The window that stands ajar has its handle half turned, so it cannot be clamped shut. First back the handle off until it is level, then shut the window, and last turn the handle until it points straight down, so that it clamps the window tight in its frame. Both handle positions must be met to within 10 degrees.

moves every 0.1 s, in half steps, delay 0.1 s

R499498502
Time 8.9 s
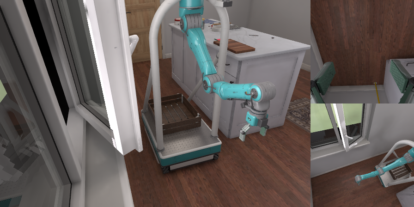C531 R604662434500600500596500528096

R494492500498500499500
R486484499494500500500
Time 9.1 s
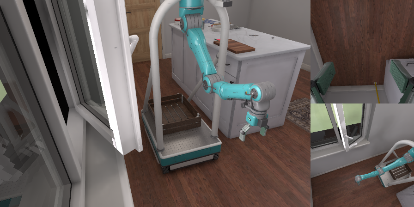C531 R604662434500600500596500528096

R469468497487502501500
R451452494480502503500
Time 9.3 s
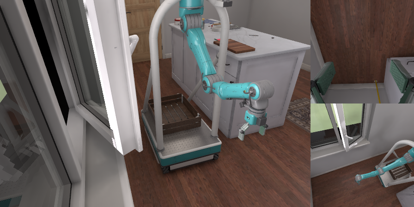C531 R602660434500600496596501528096

R436440493475502503500
R430432492471504504500
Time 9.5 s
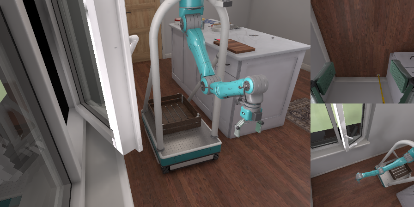C531 R594652433499599485596505527096

R426428493470504506500
R425426494471504508500
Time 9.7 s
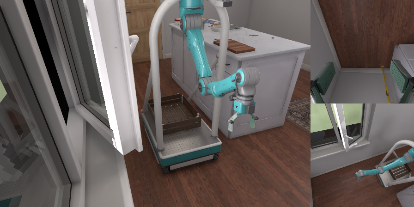C531 R585645432497596474596510524096

R422428496471506508500
R424428496471506508500
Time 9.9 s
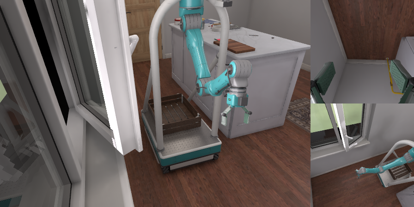C531 R579639431494594466597514522096

R425426501472504511500
R424426503473504513460
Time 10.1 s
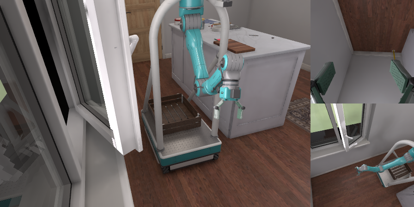C531 R568629431489588453596521517096

R424426503473506513460
R425426505474508511460
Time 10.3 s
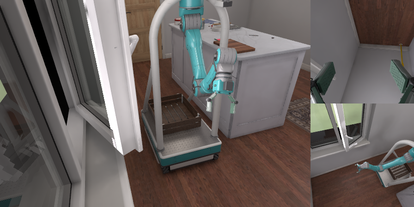C531 R562623431486584447596526514096

R424426507476508512500
R424426509475506514460
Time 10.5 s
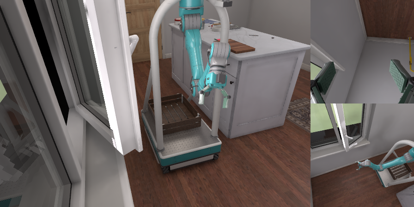C531 R554614432481577440595531509090

R425424512475506516470
R424426513476508517500
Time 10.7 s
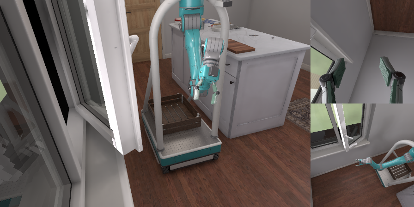C531 R543604433474568432592538502053

R426426514477510515500
R426424514476510517500
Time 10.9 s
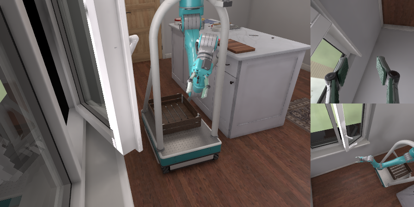C531 R535596434468561427590543496054

R425424516478510517500
R426426519478510517500
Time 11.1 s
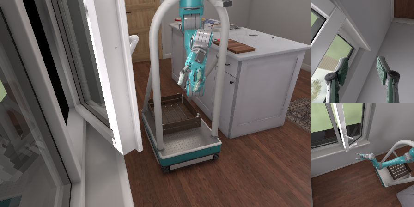C531 R526588436461552424587548489054

R426426520478510519500
R426426520479512520500
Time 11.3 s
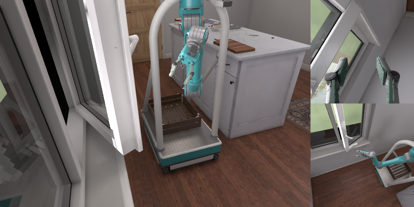C531 R518580438455543421583553481054

R426426520479514520500
R426426520479514520500
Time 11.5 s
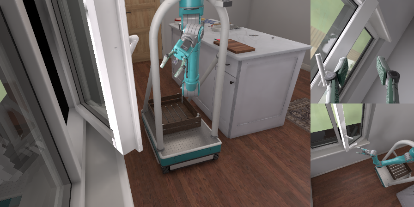C531 R510572440448533421578557473054

R430430520481512521500
R435436518484512519500
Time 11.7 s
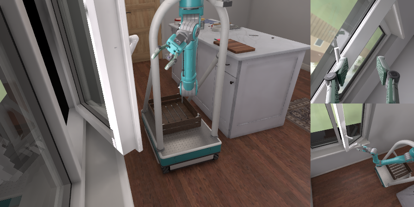C531 R503566441444526421573560467054

R449450515485512516500
R466466510489508511500
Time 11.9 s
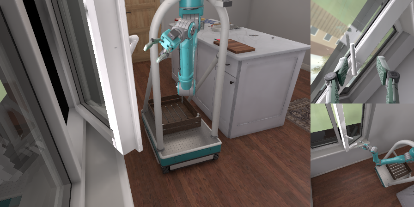C531 R497560443439517423567563461054

R484482507
R494492504497502501500
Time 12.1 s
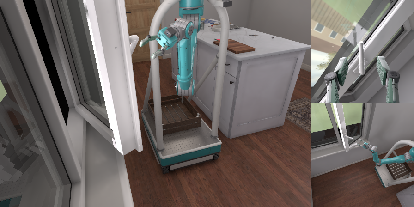C531 R494557444437513424564564457054

hold
hold
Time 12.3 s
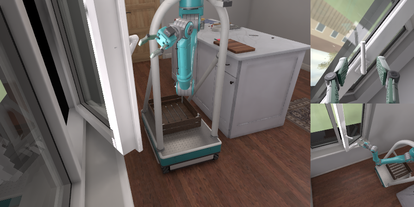C531 R493557444436512424564563457054

hold
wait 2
R502496505
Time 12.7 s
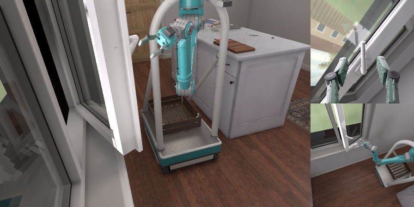C531 R493557444436512424564563456054

hold
R500496504
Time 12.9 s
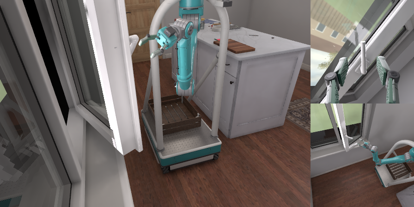C531 R493556444436512424564563456054

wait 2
R495496492
R486494475
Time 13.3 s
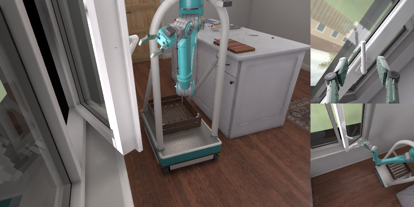C531 R493556444436512424564563457054

R472492455500498500500
R462490438500496500500
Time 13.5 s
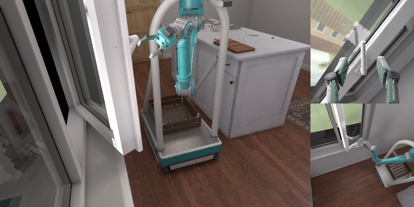C531 R492556441436512424564563456054

R457492430
R456496431497496501500
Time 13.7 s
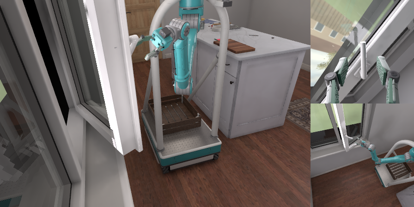C531 R486555432437513423565563458054

R462498442
R468498455500498500460
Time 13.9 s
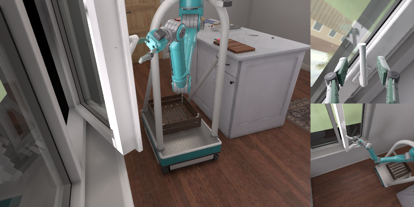C531 R483555426438512423565563458054

R476500469500500500460
R484498481498500499460
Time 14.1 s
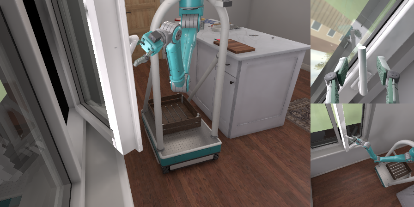C531 R478555419438512422565563458054

R493500491
hold
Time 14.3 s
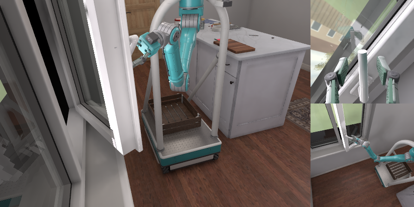C531 R477556418438512422565563458053

R501496503500500500460
R503496503500500500473
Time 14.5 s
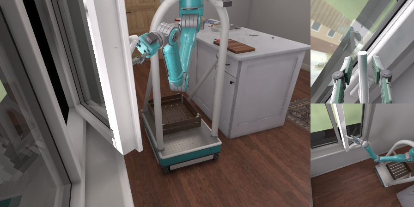C531 R476556417438512422565563458027

R500494504
hold
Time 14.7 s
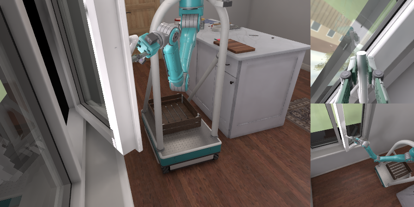C531 R477556417438512422565563458016

hold
hold
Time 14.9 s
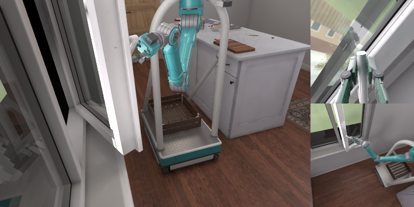C531 R477556417438512422565563458016

R498492506503500503500
R496488509508500507500
R492480514514500514500
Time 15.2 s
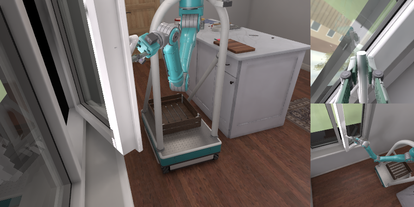C531 R477556417438513422565564459016

R488474519522500521500
R486468520527500525500
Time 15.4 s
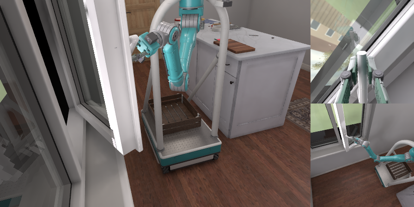C531 R476555418438514423562569463016

R486464520529500526500
R488462519529500526500
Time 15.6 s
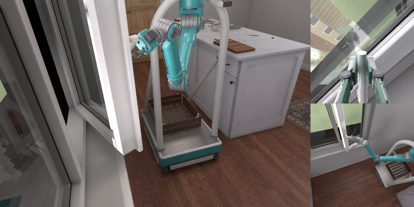C531 R475553419437516424557576469016

R489460517529500526500
R492452516529500526500
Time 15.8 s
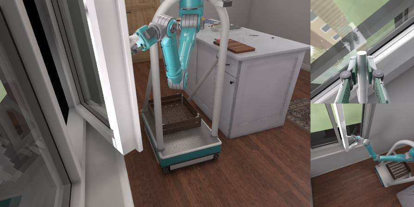C531 R474551421436518425550584477016

R492452514529500526500
R498452512527500525500
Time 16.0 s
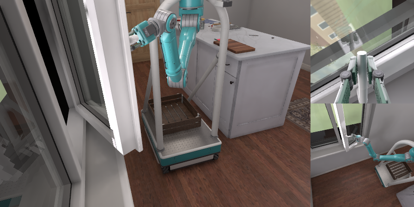C531 R472547422434521427542590488016

R498454510523500524500
R502456507520500521500
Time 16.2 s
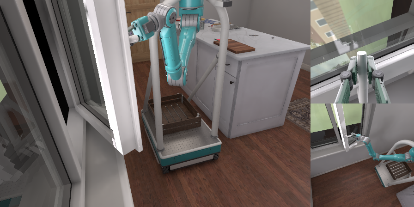C531 R471543423432523431530595502016

R502460505517498517500
R504466506510498513500
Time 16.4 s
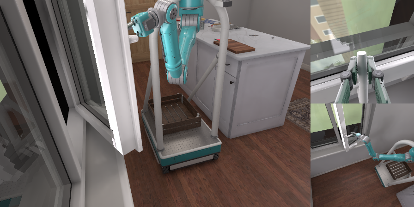C531 R471541423430524433524597509016

R504472506503498508500
hold
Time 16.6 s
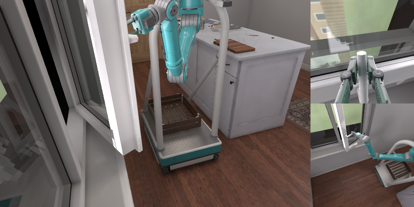C531 R471539423429524434519597515016

R505480504497500501500
hold
hold
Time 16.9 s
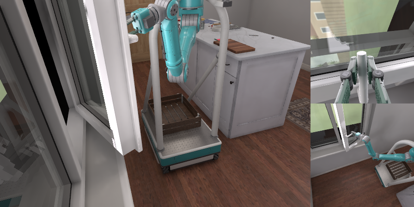C531 R471539423429524434518597516016

R499482497497502501500
R488486487497508501500
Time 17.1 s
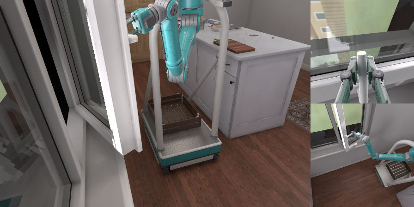C531 R470539423428524435518597516016

R470492471498516499500
R456500459500522500500
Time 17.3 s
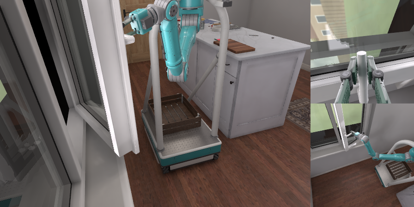C531 R467539419424524439519597515016

R443504454501526498500
R436508454501526496500
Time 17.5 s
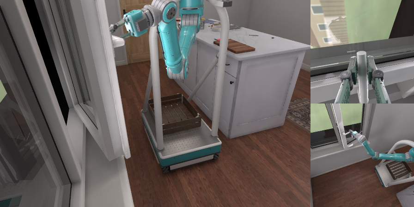C531 R460539413419524447521597513016

R434508459501524496500
R438508465501522496500
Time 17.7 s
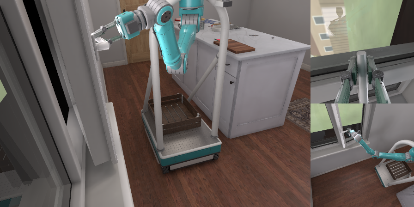C531 R453539408414525456522597511016

R450508474501518496500
R463508484501512496500
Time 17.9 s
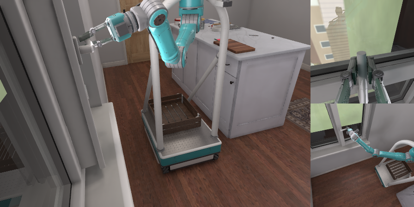C531 R448539405411525462523597509016

R478508491500508496500
R482508495500506496500
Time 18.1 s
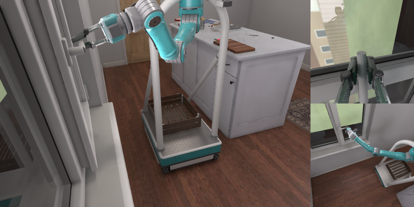C531 R444539403409526466524597508016

R486508497500504496500
R488508498500504496500
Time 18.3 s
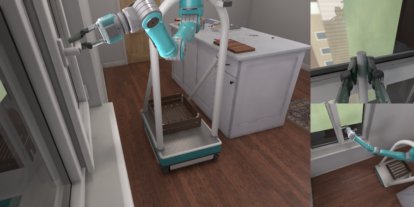C531 R442539403409526468525597508016

R490508498
R489508500499502497500
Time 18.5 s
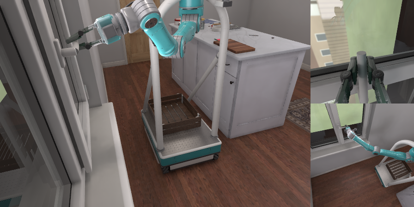C531 R442539402409526469525596508016

R489508500499502497500
R491508501501502498500
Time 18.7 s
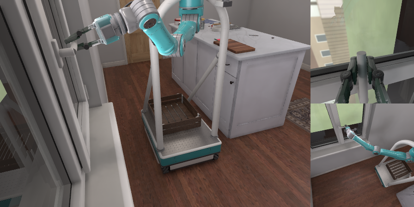C531 R440539402408526471525596507016

R495508502
hold
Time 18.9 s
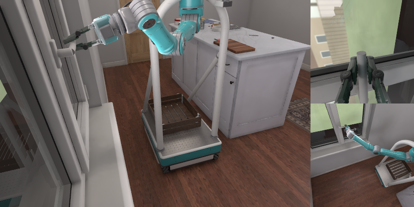C531 R440539402408526471525596507016

hold
R496512500495500496500
R496516500490500494500
R494526498480500490500
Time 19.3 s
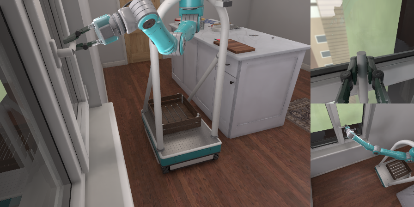C531 R440539402408526470526596506016

R495536496471500487500
R495542492465500484500
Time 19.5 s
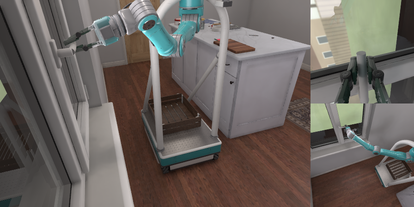C531 R440540402409526468528596499016

R494546487463500484500
R495546485463500486500
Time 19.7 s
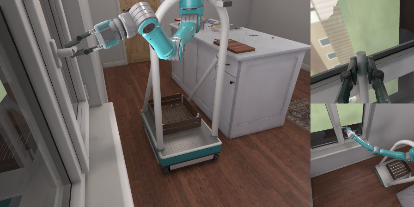C531 R440543401410526465532594487016

R496546481463500486500
R497544480463500486500
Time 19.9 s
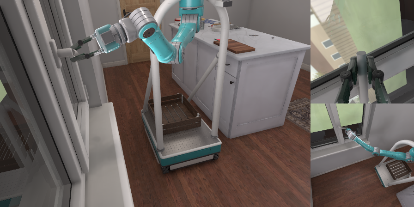C531 R441547400412524460537588472016

R498542478463498484500
R499538476465498484500
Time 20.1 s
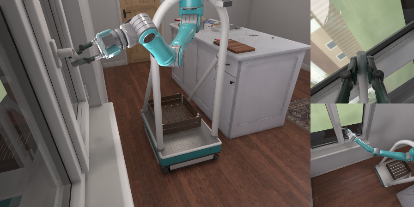C531 R441550399412523458540584463016

R499536474465498484500
R500536472465498486500
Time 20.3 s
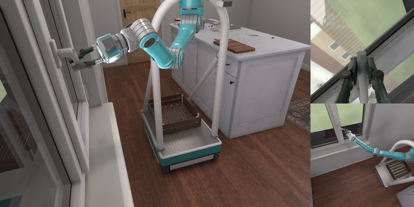C531 R441552397414521454544576452016

R501534470465498486500
R502530468465496486500
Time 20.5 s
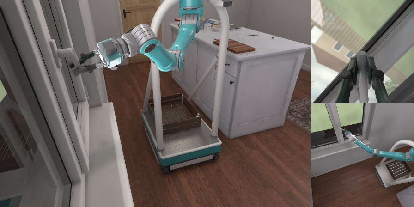C531 R442555395414518452547567442016

R502528467465496486500
R502526467466496487500
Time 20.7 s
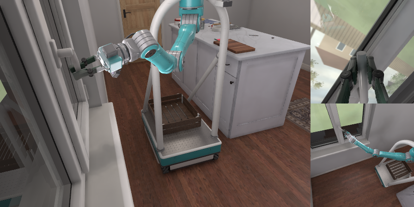C531 R443557392415515449550556434016

R503522465466494487500
R503520465466494487500
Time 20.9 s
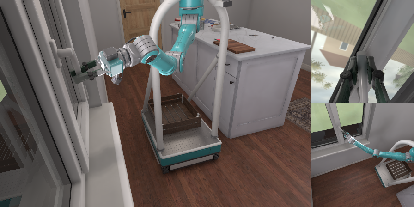C531 R444559389417511446553541426016

R503518465466494487500
R503516465468494490500
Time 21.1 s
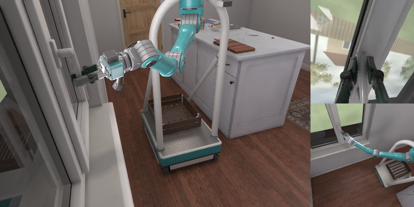C531 R445560387417508444555532423016

R503514465469496490500
R502510468474496490500
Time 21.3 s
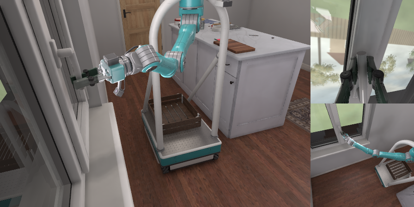C531 R445561384418503443557520420016

R502508473481496493500
R500508478487496495500
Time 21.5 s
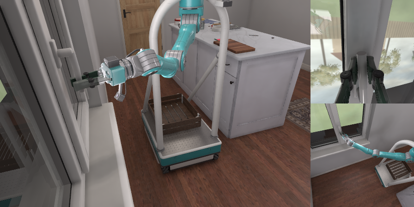C531 R446561381418499442557508418016

R498506482491496496500
R498506484495496496500
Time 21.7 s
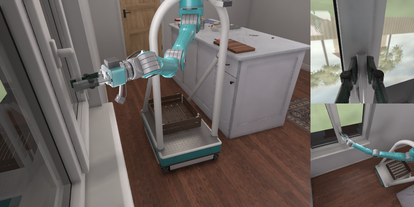C531 R446561380419498442558504418016

R497506486497496497500
hold
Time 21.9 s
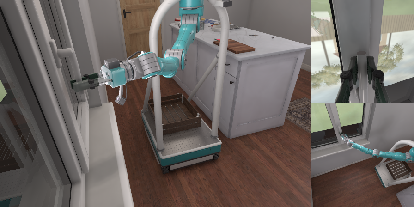C531 R447561380419497442558502419016

R495506490501498498500
hold
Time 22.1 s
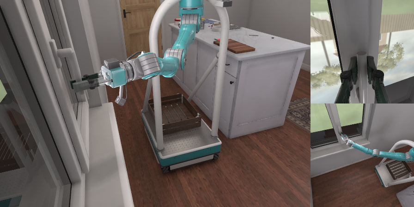C531 R447561379419497442558501419016

hold
R496502499500498500500
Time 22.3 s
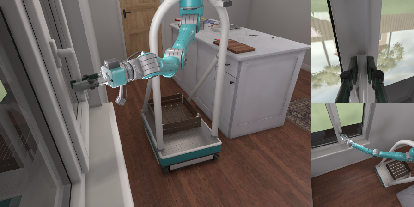C531 R447561379419497442558501419016

R496508505500500500530
R495506507
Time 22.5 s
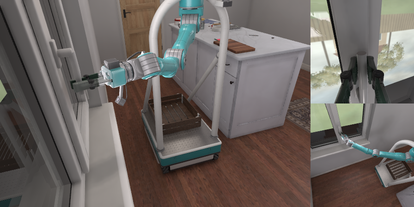C531 R447561379419497441559501419016

hold
hold
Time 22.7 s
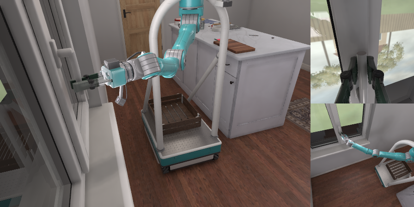C531 R446561379419497441559501419018

hold
hold
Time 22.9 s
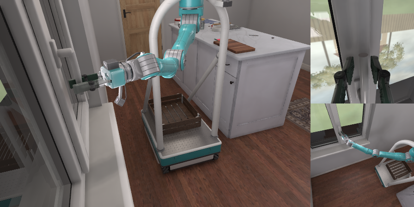C531 R446562380419497442558501419046

R502500505
R513498510
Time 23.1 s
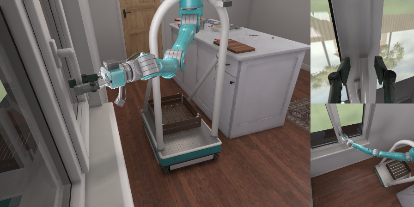C531 R446562380419497442558501419046

R528498517
R552498531
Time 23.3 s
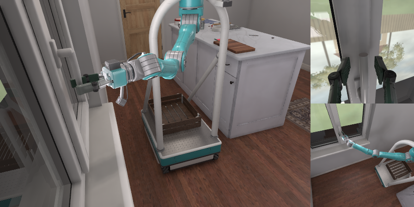C531 R449562381419497441559501419046

R571500545
R580500548
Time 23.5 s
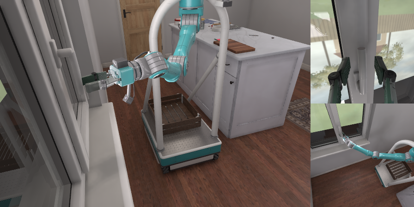C531 R457563386419497441559501419046

R576498547
R557498535
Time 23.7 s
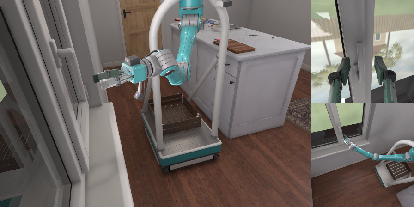C531 R463563390419497441559501419046

R536498523
R516498513
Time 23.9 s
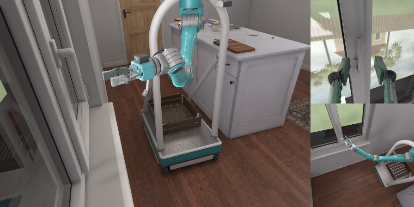C531 R469563393419497441559501419046

hold
hold
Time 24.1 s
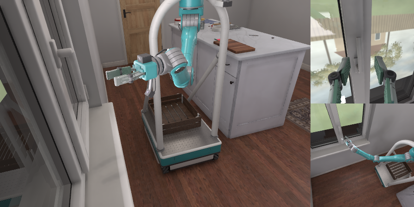C531 R470563393419497441559501419046

hold
R501496503
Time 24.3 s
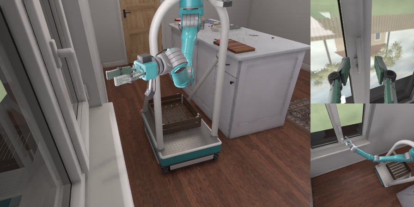C531 R470563393419497442558501419046

hold
hold
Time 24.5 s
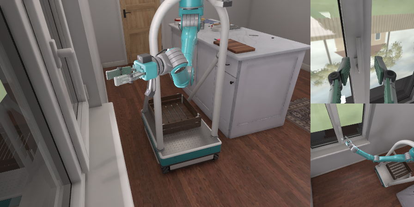C531 R470563393419497442558501419046

hold
hold
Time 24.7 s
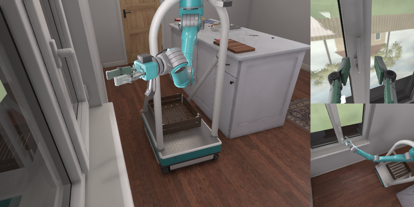C531 R470563393419497442558501419046

hold
hold
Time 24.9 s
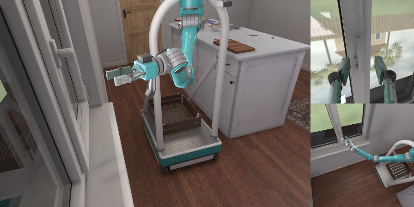C531 R470563393419497442558501419046

done
